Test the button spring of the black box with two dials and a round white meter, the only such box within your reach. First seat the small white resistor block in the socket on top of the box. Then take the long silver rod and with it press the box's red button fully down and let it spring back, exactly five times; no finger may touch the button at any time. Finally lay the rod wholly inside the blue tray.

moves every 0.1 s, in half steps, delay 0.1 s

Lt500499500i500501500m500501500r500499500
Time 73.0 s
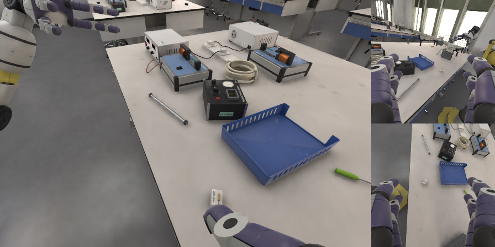C542 R537540271492573568590475537201t529383735i529616735m471616735r471384735e586551130 L417541421590507457459477412202t529617735i529383734m471383734r471617734e294621392

L513504489502500502500t500488500i500512500m500512500r500488500
L529514469504498508500i500512500m500512500r500488500
L546522450505498512500t500490500i500511500m500511500r500489500
L557528440507498514500t500494500i500511500m500511500r500489500
L561530437509498514500t500495500i500511500m500511500r500489500
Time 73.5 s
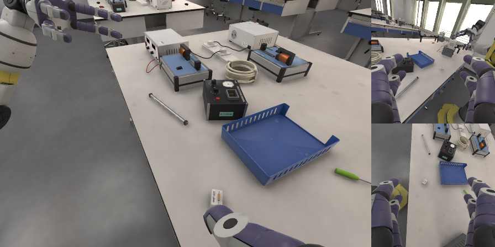C542 R537540270493573568590475537201t529383735i529616735m471616735r471384735e586551131 L426545411589516458462477411178t529603735i529399735m471399735r471601735e293619394

L565532433511498517500t500494500i500511500m500511500r500489500
L567534429511496519500t500493500i500511500m500511500r500489500
L569534427509496518500t500492500i500511500m500511500r500489500
L565534429509498516500t500492500i500511500m500511500r500489500
L565532429509498514500t500492500i500511500m500511500r500489500
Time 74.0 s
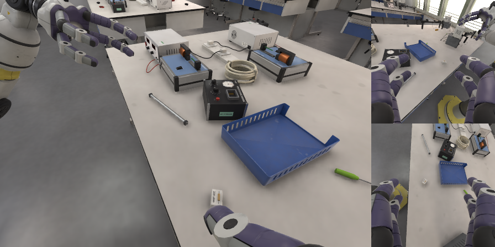C542 R537540270493573567590475537201t529383735i529616735m471616735r471384735e586551131 L443554394586534462467479408151t529592735i529415735m471415735r471585735e294613400

L569532427509498514500t500491500i500512500m500512500r500489500
L567532429509498516500t500491500i500512500m500512500r500488500e560476541
L565534429509498516500t500491500i500512500m500512500r500488500e578480539
L567534427509498516500t500491500i500512500m500512500r500488500e592482540
L569532425509498514500t500490500i500512500m500512500r500488500e609484535
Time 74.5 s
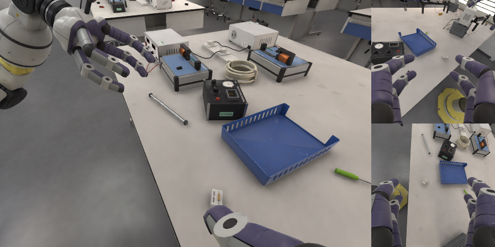C542 R537540270493574567590475537201t529383735i529616735m471616735r471384735e586550131 L462565375579551467472482406119t529578735i529433735m471433735r471567735e308604412

L569532427509498514500t500490500i500512500m500512500r500488500e619486527
L567532429509498516500t500489500i500512500m500511500r500488500e629484522
L569532427509498516500t500489500i500505500m500505500r500495500e635480516
L571532427511498517500t500488500i500504500m500504500r500496500e642480508
L569532427511498517500t500488500e642478498
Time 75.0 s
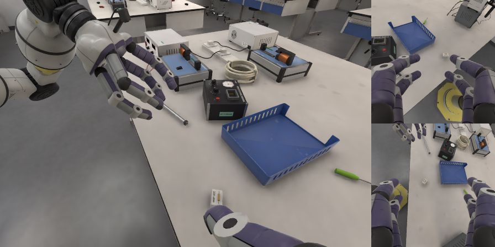C542 R537540270493574567590475537201t529383735i529616735m471616735r471384735e586550132 L481575355570566475477487403087t529561735i529448735m471448735r471552735e342599419

L569532427509498516500t500498499i500507499m500507499r500493499e641476488
L571532425509498516500t500491498i500517497m500517497r500483497e641474478
L571534425509498518500t500495499i500505499m500505499r500495499e639472470
L571532427509498516500t500489498i500508498m500508498r500492498e632470464
L569534427509498516500t500501501i500490502m500490502r500510502e624470457
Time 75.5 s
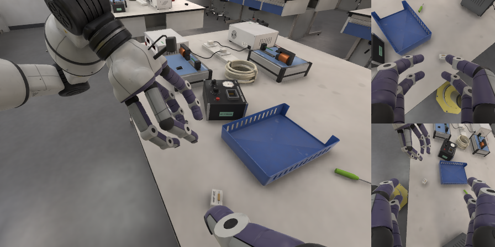C542 R537541270493574567590475537201t529383735i529616735m471616735r471384735e586550131 L500585335558580482481492402063t529548733i529459733m471459733r471541733e382592415

L571536425509498516500e614444465
L569538429509498514500e595436472
L565542437509500512500
L557548444506500510500t500501500
L544548458504500506500
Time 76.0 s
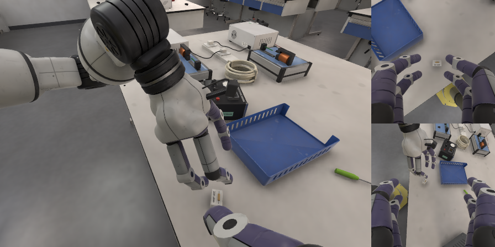C542 R537541270493574567590475537201t529383735i529616735m471616735r471384735e586551131 L520598316543590492484499401073t529549734i529451735m471451735r471549735e416578402

L533552469502500502500
L525556481502500500500
L517552489e499530486
L512540497
L504526498498500498500
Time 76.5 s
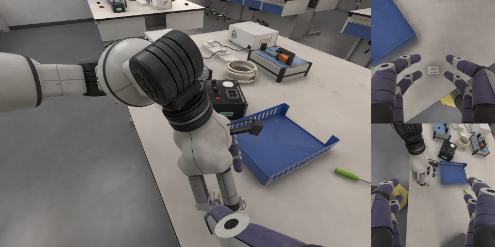C542 R537540270493573568590475537201t529383735i529616735m471616735r471384735e586551131 L526611311540591494484500401073t529550734i529451735m471451735r471549735e421582397

L502516500
L502508500
hold
hold
L500502500t500499500i500502500m500502500r500498500
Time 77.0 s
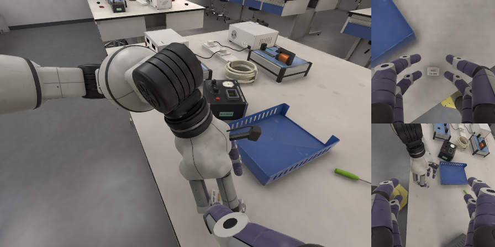C542 R537540271492573568590475537201t529383735i529616735m471616735r471384735e586551130 L527614311541591493484500401073t529550734i529451735m471450735r471549735e419585396

L502518498500498500500t500498500i500504499m500504499r500496499
L504536498t500493499i500511498m500511498r500489498
L506546498500498500500t500495500i500504500m500504500r500496500
L504546500i500503500m500503500r500497500
L502538500t500492499i500511498m500511498r500489498e486526497
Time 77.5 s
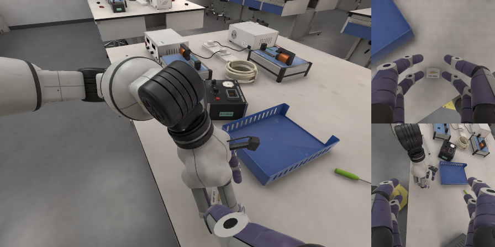C542 R537540271492573568590475537201t529383735i529616735m471616735r471384735e586551130 L528623311541591494486500401061t529544734i529458734m471457734r471543734e418589396

L500530500t500500501i500499500m500499500r500501500
L498518500t500501501i500496501
L500506500t500504501m500492502r500508502
Lm500497501r500503501
Lt500494499i500506500m500505500r500495500
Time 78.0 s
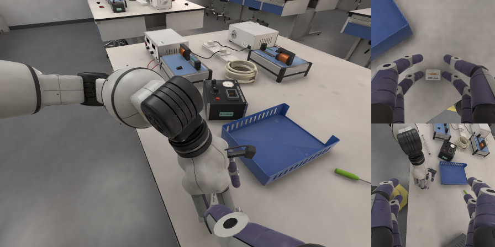C542 R537540271492573568590475537201t529383735i529616735m471616735r471384735e586551130 L528628311541591494486500401061t529543735i529457734m471456734r471544735e416592395

Lt500493500i500511500m500511500r500489500
Lt500498499i500503499m500503499r500497499
Lt500492498i500510497m500511497r500489497
Lt500498499i500503499m500503499r500497499
Lt500491498i500512497m500513497r500487497
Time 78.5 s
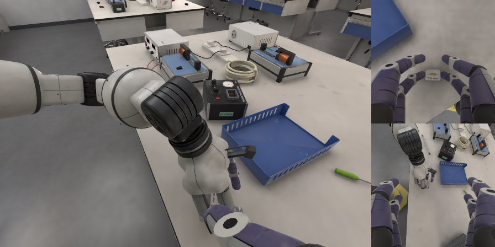C542 R537540271492573568590475537201t529383735i529616735m471616735r471384735e586551130 L528628311541591494486500401040t529534733i529468733m471464734r471536734e416592395

Lt500488497i500518495m500522494r500478494
Lt500485495i500522492m500527491r500473491
Lt500491497i500514495m500526492r500474492
Lt500499500i500502500m500521494r500479494
Lt500513506i500479509m500502501r500498501
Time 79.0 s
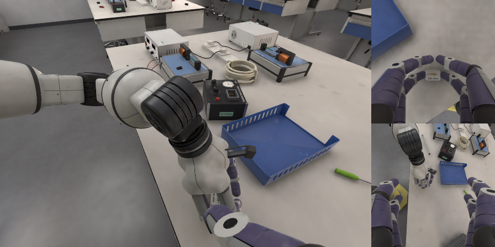C542 R537540271492573568590475537201t529383735i529616735m471616735r471384735e586551130 L528628311541591494486500401005t529520729i529489726m471465734r471535734e416592395

Lm500503501
Lr500496501
Li500494501m500505500
Lm500506500r500494500
L500498500m500506499r500494499
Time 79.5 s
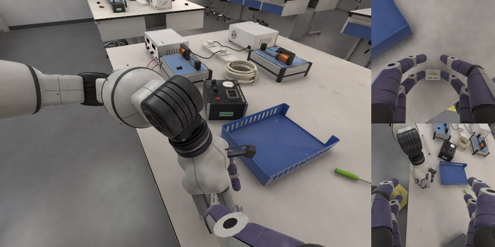C542 R537540271492573568590475537201t529383735i529616735m471616735r471384735e586551130 L528627311541591494486500401039t529533735i529468735m471464736r471536736e416591395

L500478500m500507499r500493498
L500452500m500507498
L500424502m500508498r500492498
L502410506r500492497e526454501
L507404522500498500500m500509497e522450505
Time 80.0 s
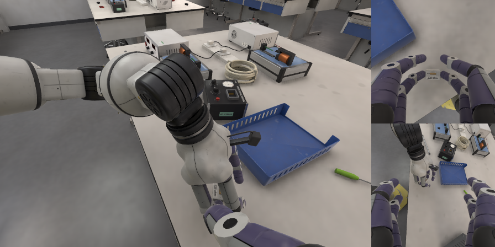C542 R537540271492573568590475537201t529383735i529616735m471616735r471384735e586551130 L528615311542591494486500401040t529533735i529467734m471464736r471535736e419586396

L512410539m500510497r500491497e513448513
L517426563500498502500e501452520
L522448581500496502500m500510497r500490497e489464526
L526468595500494500500m500511496r500489497e477476529
L526484601e471486529
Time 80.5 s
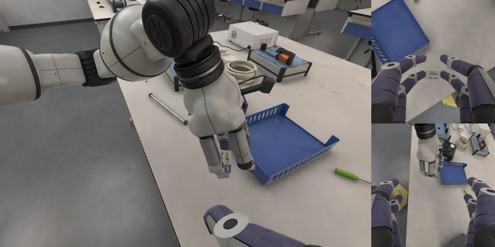C542 R537540270492573568590475537201t529383735i529616735m471616735r471384735e586551130 L532595327541591495488500401040t529533735i529467734m471465735r471536735e420574400

L526492599502496498500m500511496r500488496e471490527
L526496599502494498500m500512496
L528496601502494498500r500487496
L526496601502494498500
L526496601502494498500m500513497r500487496e479492517
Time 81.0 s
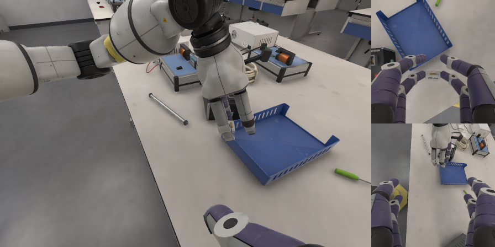C542 R537540271493573568590475536201t529383735i529616735m471616735r471384735e586551130 L539593354541591496491499400040t529533735i529467734m471465735r471535735e413570407

L528496601502494498500r500486496
L528498599502494498500m500514496
L526496599502494496500m500515496r500485496
L526496599502494496500
L526496599504494496500m500516496e494486508
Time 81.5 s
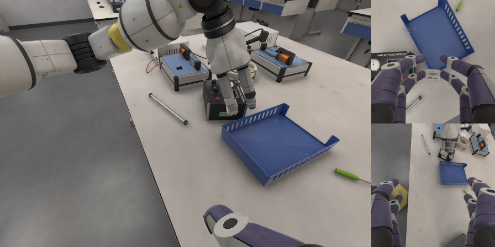C542 R537540271493573568590475537201t529383735i529616735m471616735r471384735e586551130 L546592382540591496495498400040t529533735i529467734m471465735r471535735e409566411

L528496601504494496500r500484496e498488504
L526498597502492498500
L524500593m500517495r500483495
L524502589506494496500
L519508573506494496500r500482495
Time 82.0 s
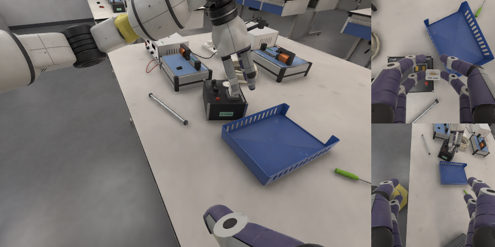C542 R537540271493573568590475537201t529383735i529616735m471616735r471384735e586550130 L554592409540592497499498400040t529533735i529467734m471465735r471535735e410560412

L514514555m500518495
L510518536504496496500
L507522520m500519495r500481495
L502518508
L502510500r500481494
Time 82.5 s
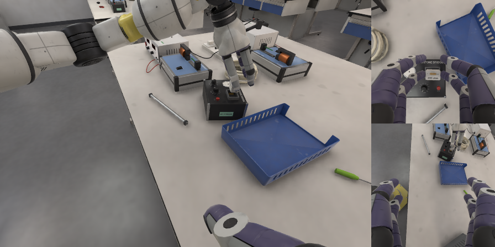C542 R537540271492573568590475537201t529383735i529616735m471616735r471384735e586550130 L556596421541591499501499400040t529533735i529467734m471465735r471535735e411558412

L500504498m500520494r500480494
hold
Lm500521494
Lr500479493
L500502500m500521493
L500510500500498500500m500522493r500478493
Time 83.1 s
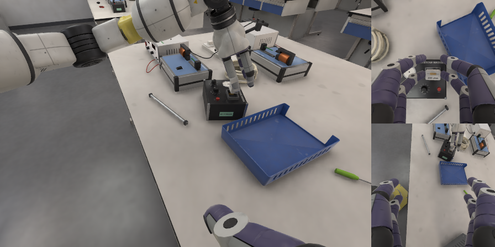C542 R537540271492573568590475537201t529383735i529616735m471616735r471384735e586550130 L556597421542591501502500400040t529533735i529467734m471465735r471535735e410560412

L500518502500496500500
L500522502e500520496
L500520500m500523493r500477493e500520496
L500520498m500523492r500477492e498512500
L500518500
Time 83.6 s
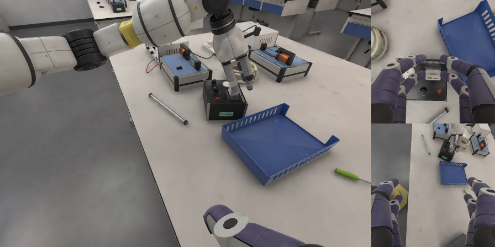C542 R537540271492573568590475537201t529383735i529616735m471616735r471384735e586551130 L557601421542591501503500400040t529533735i529467734m471465735r471535735e410563411

Lm500524492
L500502500r500476492
hold
Lm500524492r500475492
Lt500506500i500494500m500518493r500481492
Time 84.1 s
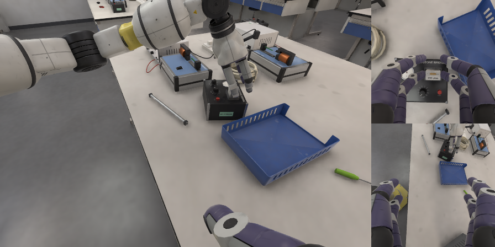C542 R537540271492573568590475537201t529383735i529616735m471616735r471384735e586551131 L556604421542591501503500400040t529533735i529467734m471466735r471535735e409564412

Lt500514500i500486500m500509494r500491494
L500500500m500506494r500493494
Lm500505496r500495496
Lm500503498r500497498
Lm500501499r500499499
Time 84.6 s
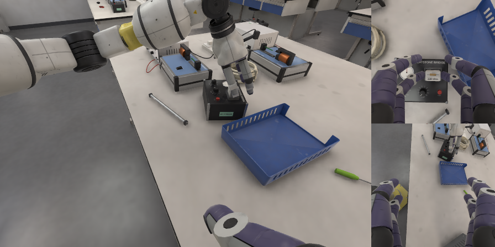C542 R537540271492573568590475537201t529383735i529616735m471616735r471384735e586551131 L556604421542591501503500400067t529546735i529454735m471464731r471536731e409564412

Lm500499500r500501500
Lm500497501r500503501
Lm500496501r500505501
Lm500494502r500506502
Lm500493502r500507502
L500496500m500494502r500506502
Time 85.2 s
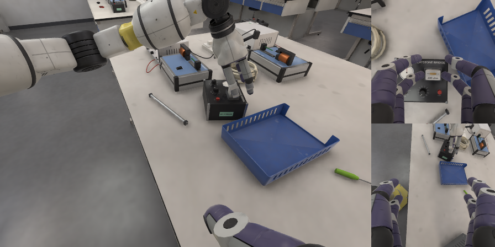C542 R537540271492573568590475537201t529383735i529616735m471616735r471384735e586551131 L556604421542591501503500400068t529547735i529453735m471459732r471541732e409564412

L500474500
L496448502500502502500
L474428505502508504500
L450428510504514508500
L423454515504520510500
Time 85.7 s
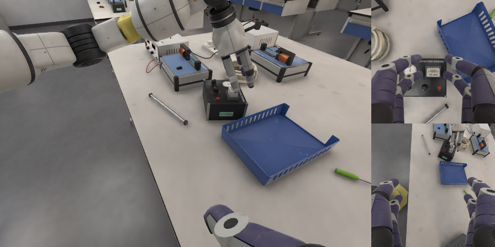C542 R537540270492573568590475537201t529383735i529616735m471616735r471384735e586551131 L554594421541591501501501400068t529547735i529453734m471454734r471546734e409558413

L405482518503528514500t500494500i500506500m500506500r500495500e451490530
L399508522503530516500t500488500i500512500m500512500r500488500e449504528
L397518521503530518500t500488500i500512500e447506526
L397524519503530518500t500495500i500511500m500510500r500489500
L397522519503530518500t500495500i500505500m500505500r500495500
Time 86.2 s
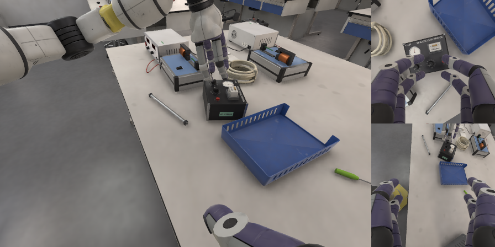C542 R537540271492573568590475537201t529383735i529616735m471616735r471384735e585551130 L526590426530595498473506404045t529535735i529464735m471465734r471536734e391557423

L397522519503530520500t500498500i500501500m500501500r500499500
L399522518503530520500t500494498i500506498m500506498r500495498e439474525
L397522519503530520500t500499500i500501500m500501500r500499500e429452529
L397520519503528518500t500496499i500506499m500505499r500495499e431454525
L397524519501528518500t500494499i500509498m500508498r500491498e435470519
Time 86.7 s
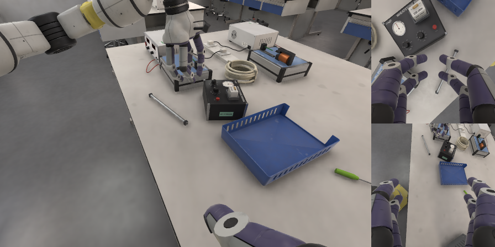C542 R537540271492573568590475537201t529383735i529616735m471616735r471384735e586551130 L500595431517598498449507414033t529530734i529471734m471471733r471530733e375552429

L399530518501528518500t500501501i500499501m500499501r500501501e433466517
L407538518501526518500e441476511
Re502498502 L419546514501522516500e452500506
L442554509501516512500
L458566508500510510500
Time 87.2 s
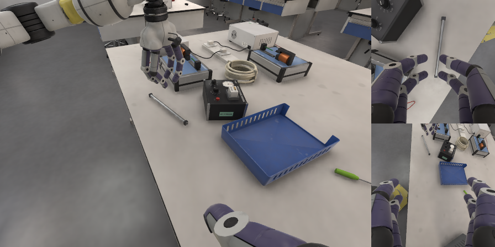C542 R536540270492573568590475537201t529383735i529616735m471616735r471384735e586551130 L472605435504600500428503431034t529531735i529470735m471470735r471530735e353548434

L476564505500506506500i500499500
L486562501500504504500
L494554500
L500540500
L500520500
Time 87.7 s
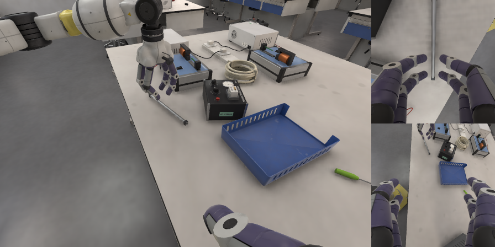C542 R537540271492573568590475537201t529383735i529616735m471616735r471384735e586551130 L467622436500600500424500435035t529531735i529469735m471470735r471530735e351554434

L500512498
L500506500
hold
hold
L500500500
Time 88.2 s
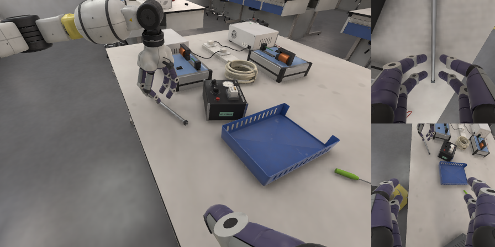C542 R537540271492573568590475537201t529383735i529616735m471616735r471384735e586551130 L467624436500600500424500435036t529531735i529469735m471470735r471530735e350555433

L500504500t500499500i500501500m500501500r500499500
L500518500t500496499i500505499m500505499r500495499
L500532498t500495500i500505500m500504500r500495500
L500536498t500494498i500508498m500508498r500492498
L500530498t500499500i500501500m500501500r500499500
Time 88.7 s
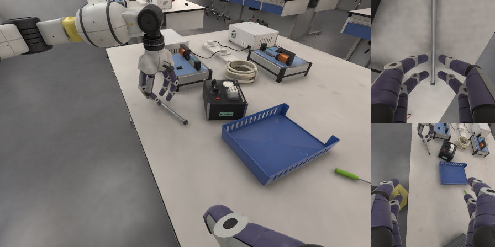C542 R537540271492573568590475537201t529383735i529616735m471616735r471384735e586551130 L467629436500600500424500435027t529526735i529474734m471474734r471526734e350557433

L500524498
L500520500m500498501r500502501
L500512502
L500504502
L500500500
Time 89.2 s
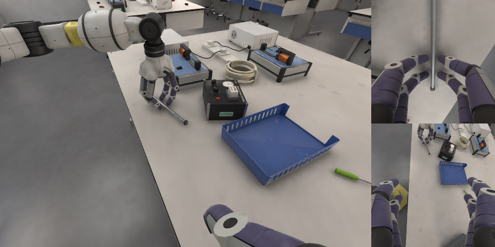C542 R537540271492573568590475537201t529383735i529616735m471616735r471384735e586551130 L467634436500600500424500435026t529526734i529474734m471474734r471526734e350559433

Lt500496500i500504500m500504500r500496500
hold
Lt500495500i500504500m500505500r500496500
Lt500496500i500504500m500505500r500496500
Lt500496500i500504500m500504500r500496500
Lt500496500i500504500m500505500r500496500
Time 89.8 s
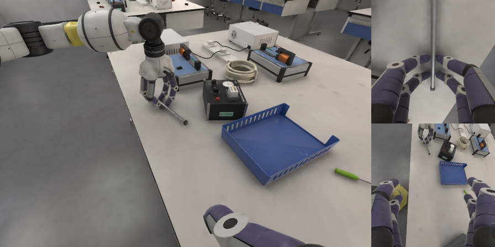C542 R537540271492573568590475537201t529383735i529616735m471616735r471384735e586551130 L467634436500600500424500435014t529520734i529480734m471480734r471520734e350560433

Lt500496500i500504500m500499500r500495500
Lt500499500i500500501m500501500r500499500
Lt500492496i500512495m500513494r500488495
Lt500483492i500525488m500527488r500476489
Lt500477489i500534483m500535483r500467484
Lr500468484
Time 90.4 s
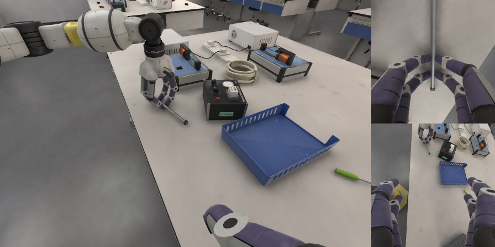C542 R537540271492573568590475537201t529383735i529616735m471616735r471384735e586551130 L467634436500600500424500435008t529516734i529483734m471483734r471516734e350560433

hold
Lm500532484
hold
L500494500
L500474500
L504448498
L520424491496498498500
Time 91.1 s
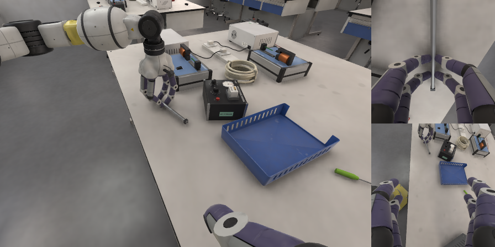C542 R537540271492573568590475537201t529383735i529616735m471616735r471384735e586551130 L468628436500600501424501435007t529516734i529483734m471483734r471516734e350557433

L539416482494498496500
L561426475492498494500
L576438467490496492500
L584452464488496489500
L588458464489496487500
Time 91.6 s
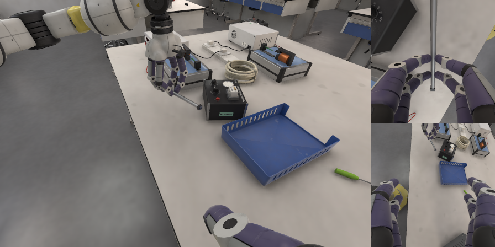C542 R537540271493573568590475537201t529383735i529616735m471616735r471384735e586551131 L485609428507599492426500432007t529516734i529483734m471483734r471516734e364551432

L588464462489496487500
L590464462491496488500
L592464460491496486500
L590464460491494486500
L590464460489494483500
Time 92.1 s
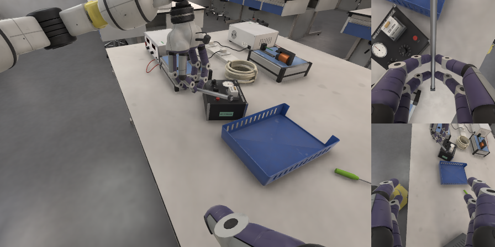C542 R537540270493573568590475537201t529383735i529616735m471616735r471384735e586551131 L508601418516597483429499430007t529516734i529483734m471483734r471516734e379550428

L592464462489496483500
L588466464491496486500
L590466462491494486500
L586470462491494486500
L582478464491494486500
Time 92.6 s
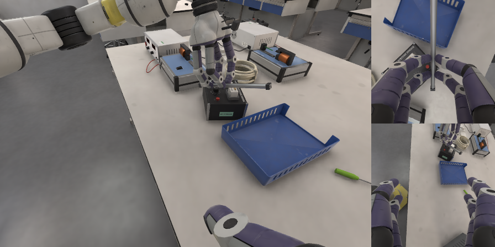C542 R537540270493573568590475537201t529383735i529616735m471616735r471384735e586551131 L535590406527592472432498427007t529516734i529483734m471483734r471516734e400547420

L571490471493494486500
L555502478497496488500
L531516487498498490500
L514524495
L504522500500498496500
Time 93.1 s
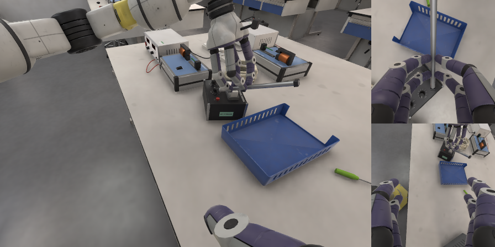C542 R537540270492573568590475537201t529383735i529616735m471616735r471384735e586551131 L548591400534589469434499425007t529516734i529483734m471483734r471516734e407549415

L500514502
hold
L498500500
hold
L500500500498500498500
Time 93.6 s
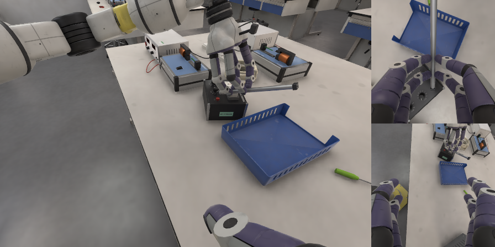C542 R537540271492573568590475537201t529383735i529616735m471616735r471384735e586551130 L548593400535589469434500425007t529516734i529483734m471483734r471516734e406551416

hold
hold
L500506500
L500514500
L500520500
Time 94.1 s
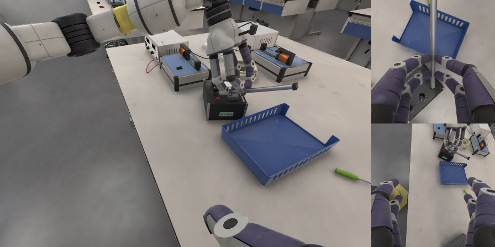C542 R537540270492573568590475537201t529383735i529616735m471616735r471384735e586551130 L549594400535588469434500425007t529516734i529483734m471483734r471516734e406552416

L500520502
L500518500
L500514500
hold
hold
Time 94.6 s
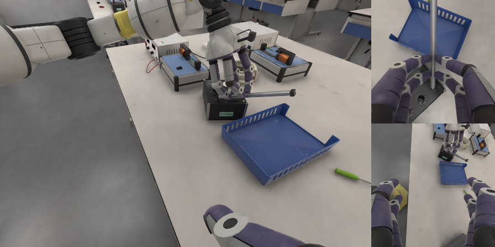C542 R537540270492573568590475537201t529383735i529616735m471616735r471384735e586551130 L549599400535588469434500425007t530516734i529483734m471484733r471516733e405554416

hold
L500506502
L500508502m500531486
hold
hold
L498492502
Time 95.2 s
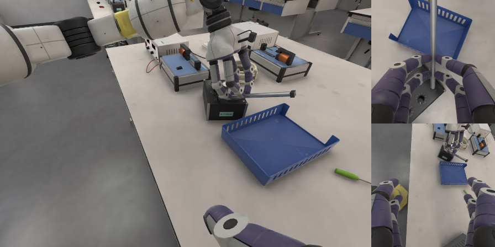C542 R537540270492573568590475537201t529383735i529616735m471616735r471384735e586551130 L549599400535589469434500425007t530516734i529483734m471484733r471516733e406554416

L498478502
L500476500
hold
L500510500
L500526500
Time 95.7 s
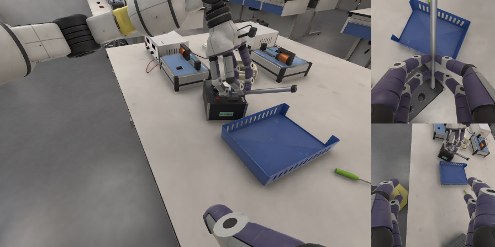C542 R537540271492573568590475537201t529383735i529616735m471616735r471384735e586551131 L548596401535588469434500425007t530516734i529483734m471483734r471516733e406553416

L500524500
L500506500
L500492500
L500480502
L500476500
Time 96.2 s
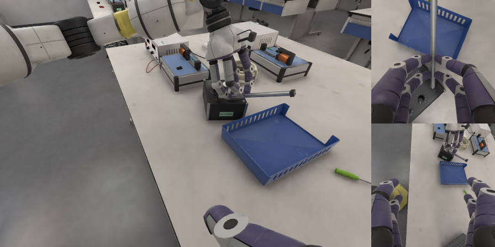C542 R537540271492573568590475537201t529383735i529616735m471616735r471384735e586551130 L549598400535588469434500425007t530516734i529483734m471483734r471516733e406553416

hold
L500510500
L500528502
L500524500
L500506500
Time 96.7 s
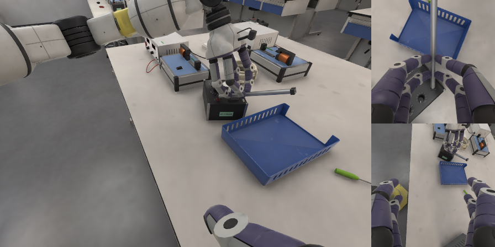C542 R537540271492573568590475537201t529383735i529616735m471616735r471384735e586551130 L549598401535588469434500425007t530516734i529483734m471483734r471516733e405554416

L500490500
L500478500
L500476500
L500486500
L500510500
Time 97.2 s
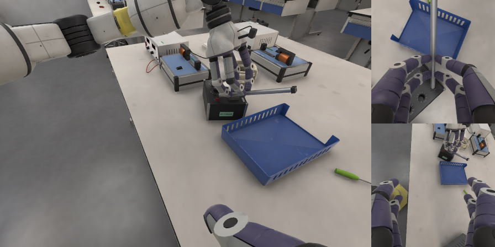C542 R537540271492573568590475537201t529383735i529616735m471616735r471384735e586551130 L549596401535588469434500425007t529516734i529483734m471483734r471516733e406553416

L500528500
L500524500
hold
L498492502
L498480502
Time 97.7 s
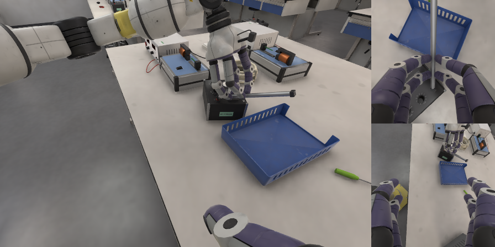C542 R537540270492573568590475537201t529383735i529616735m471616735r471384735e586551130 L549599400535588469434500425007t530516734i529483734m471483734r471516733e405554416

L500476500
hold
L500510500i500533483r500469485
L500528500
L500522500
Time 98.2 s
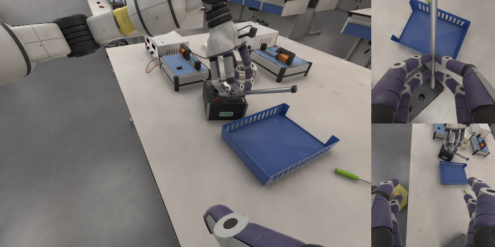C542 R537540270492573568590475537201t529383735i529616735m471616735r471384735e586551130 L549598401535588469434500425007t529516734i529483734m471483734r471516733e405554416

L500508500
hold
hold
hold
hold
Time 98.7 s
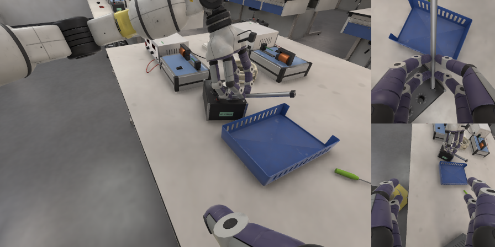C542 R537540270492573568590475537201t529383735i529616735m471616735r471384735e586551130 L549599400535589469434500425007t530516734i529483734m471483734r471516733e406554416

L498480502
L500456500498498500500
L509446486502492502500
L519454471510486506500
L530484457515480513500
L536514452517476515500
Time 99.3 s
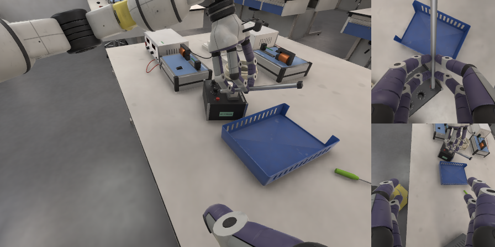C542 R537540271492573568590475537201t529383735i529616735m471616735r471384735e586551131 L550590398535590474439501421007t529516734i529483734m471483734r471516733e408547415

L538532448517474515500
L536534448517474515500
L536534448517474515500
L536536450519474515500
L538540450519474515500
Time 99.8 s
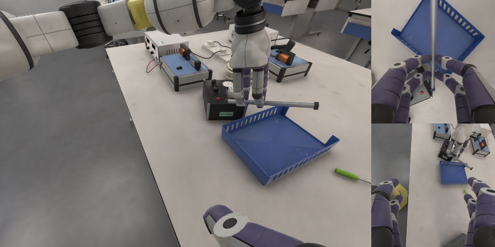C542 R537540271492573567590475537201t529383735i529616735m471616735r471384735e586551131 L560598385523597496459506409007t529516734i529483734m471483734r471516733e426540402

L538544450519476513500
L536552452517476513500
L532560457518478511500
L526566465514484507500
L517568477512490503500
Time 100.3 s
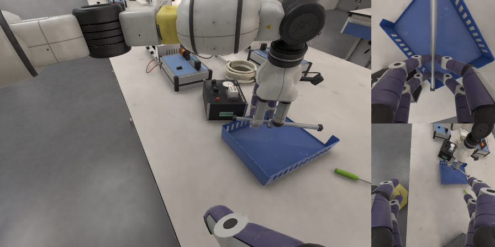C542 R537540270493574567590475537201t529383735i529616735m471616735r471384735e586551131 L570613372506599516482516403007t530516734i529483734m471483734r471516733e449539374

L509568488508494500500
L504564494e509540488
Re498500496 L502550498
L500534500
L500522502
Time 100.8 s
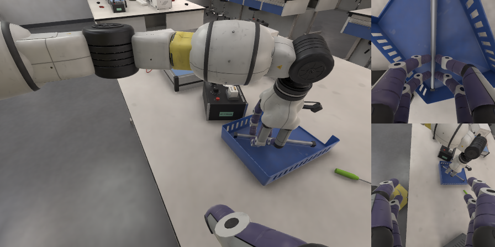C542 R537540270493573568590475537201t529383735i529616735m471616735r471384735e586550130 L571629370503598520485520403007t530516734i529483734m471483734r471516733e452547369

L502510500
hold
hold
L500498500500500500500
L500498500
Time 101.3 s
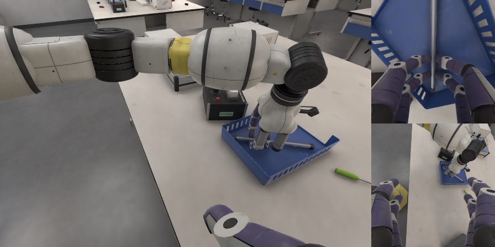C542 R537540271492573568590475537201t529383735i529616735m471616735r471384735e586551130 L571632370504598520485520403007t529516734i529483734m471483734r471516733e452549369

hold
L500500500t500483492i500526488m500524490r500477490
Lt500494498i500509497m500508497r500492497
Lt500501500i500499500m500499500r500501500
Lt500503500i500497500m500497500r500503500
Lt500504500i500496500m500497500r500503500
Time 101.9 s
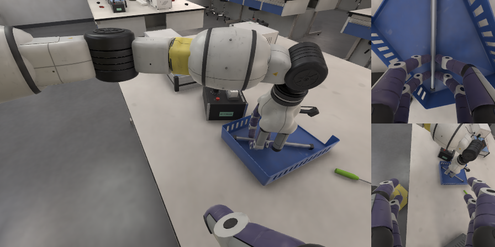C542 R537540271492573568590475537201t529383735i529616735m471616735r471384735e586551130 L571632370503598520485520403010t530517734i529482734m471482734r471517734e452549369

hold
Lt500502500m500498500r500502500
Lt500502500i500499500m500498500r500502500
L500498500t500506500i500494500m500494500r500507500
L500480500t500508500i500492500m500492500r500509500
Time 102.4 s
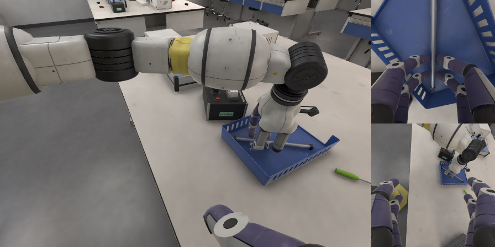C542 R537540271492573568590475537201t529383735i529616735m471616735r471384735e586551130 L571632370504598520485520403021t530524734i529477734m471477734r471522734e452549370

L500458500
L496434500
L490418498502500498500t500506500i500494500m500493500r500506500
L480414495502500496500t500517500i500483500m500482500r500517500
L466414493502500492500t500517500i500483500m500482500r500517500
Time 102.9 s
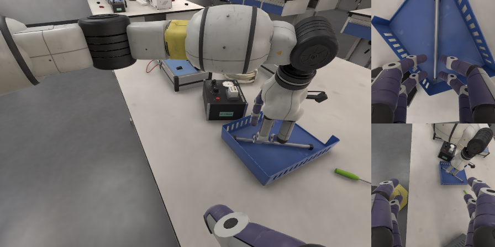C542 R537540271492573568590475537201t529383735i529616735m471616735r471384735e586551130 L570616370506597522485522404039t530533734i529468734m471468734r471532734e450542373

L454422488500500490500m500488500
L444428488501500488500i500495500
L442436487501500488500
L446442488500498490500
L458454490500498494500
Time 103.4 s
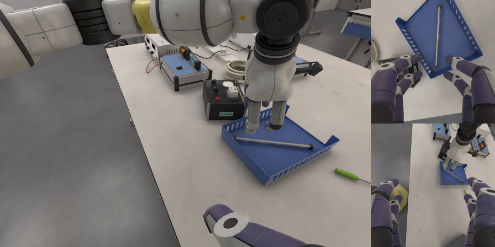C542 R537540271492573568590475537201t529383735i529616735m471616735r471384735e585551130 L557595366520594526489529405069t530548734i529453734m471453734r471547734e436533392

L470470493498500498500
L486488497
hold
L500502500
hold
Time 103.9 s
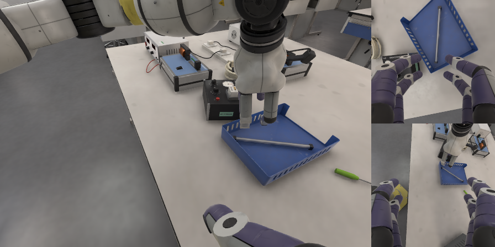C542 R537540271492573568590475537201t529383735i529616735m471616735r471384735e586551130 L552590365523594526490529405069t530548734i529453734m471453734r471547734e430530398

hold
hold
hold
hold
hold
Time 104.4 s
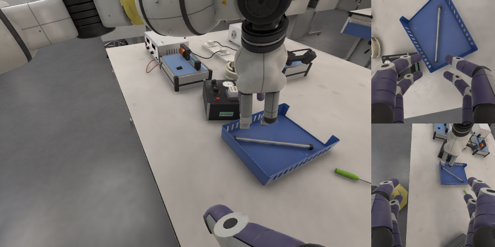C542 R537540271492573568590475537201t529383735i529616735m471616735r471384735e586551130 L552590365522594526490528405069t530548734i529453734m471453734r471547734e430530398

hold
hold
hold
hold
hold
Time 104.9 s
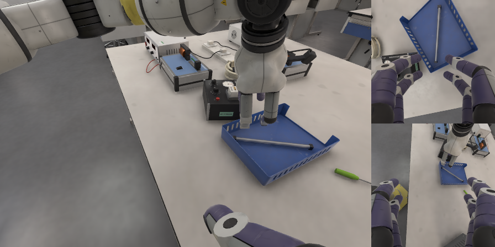C542 R537540271492573568590475537201t529383735i529616735m471616735r471384735e586551130 L552590365522594526490528405069t530548734i529453734m471453734r471547734e430530398

done
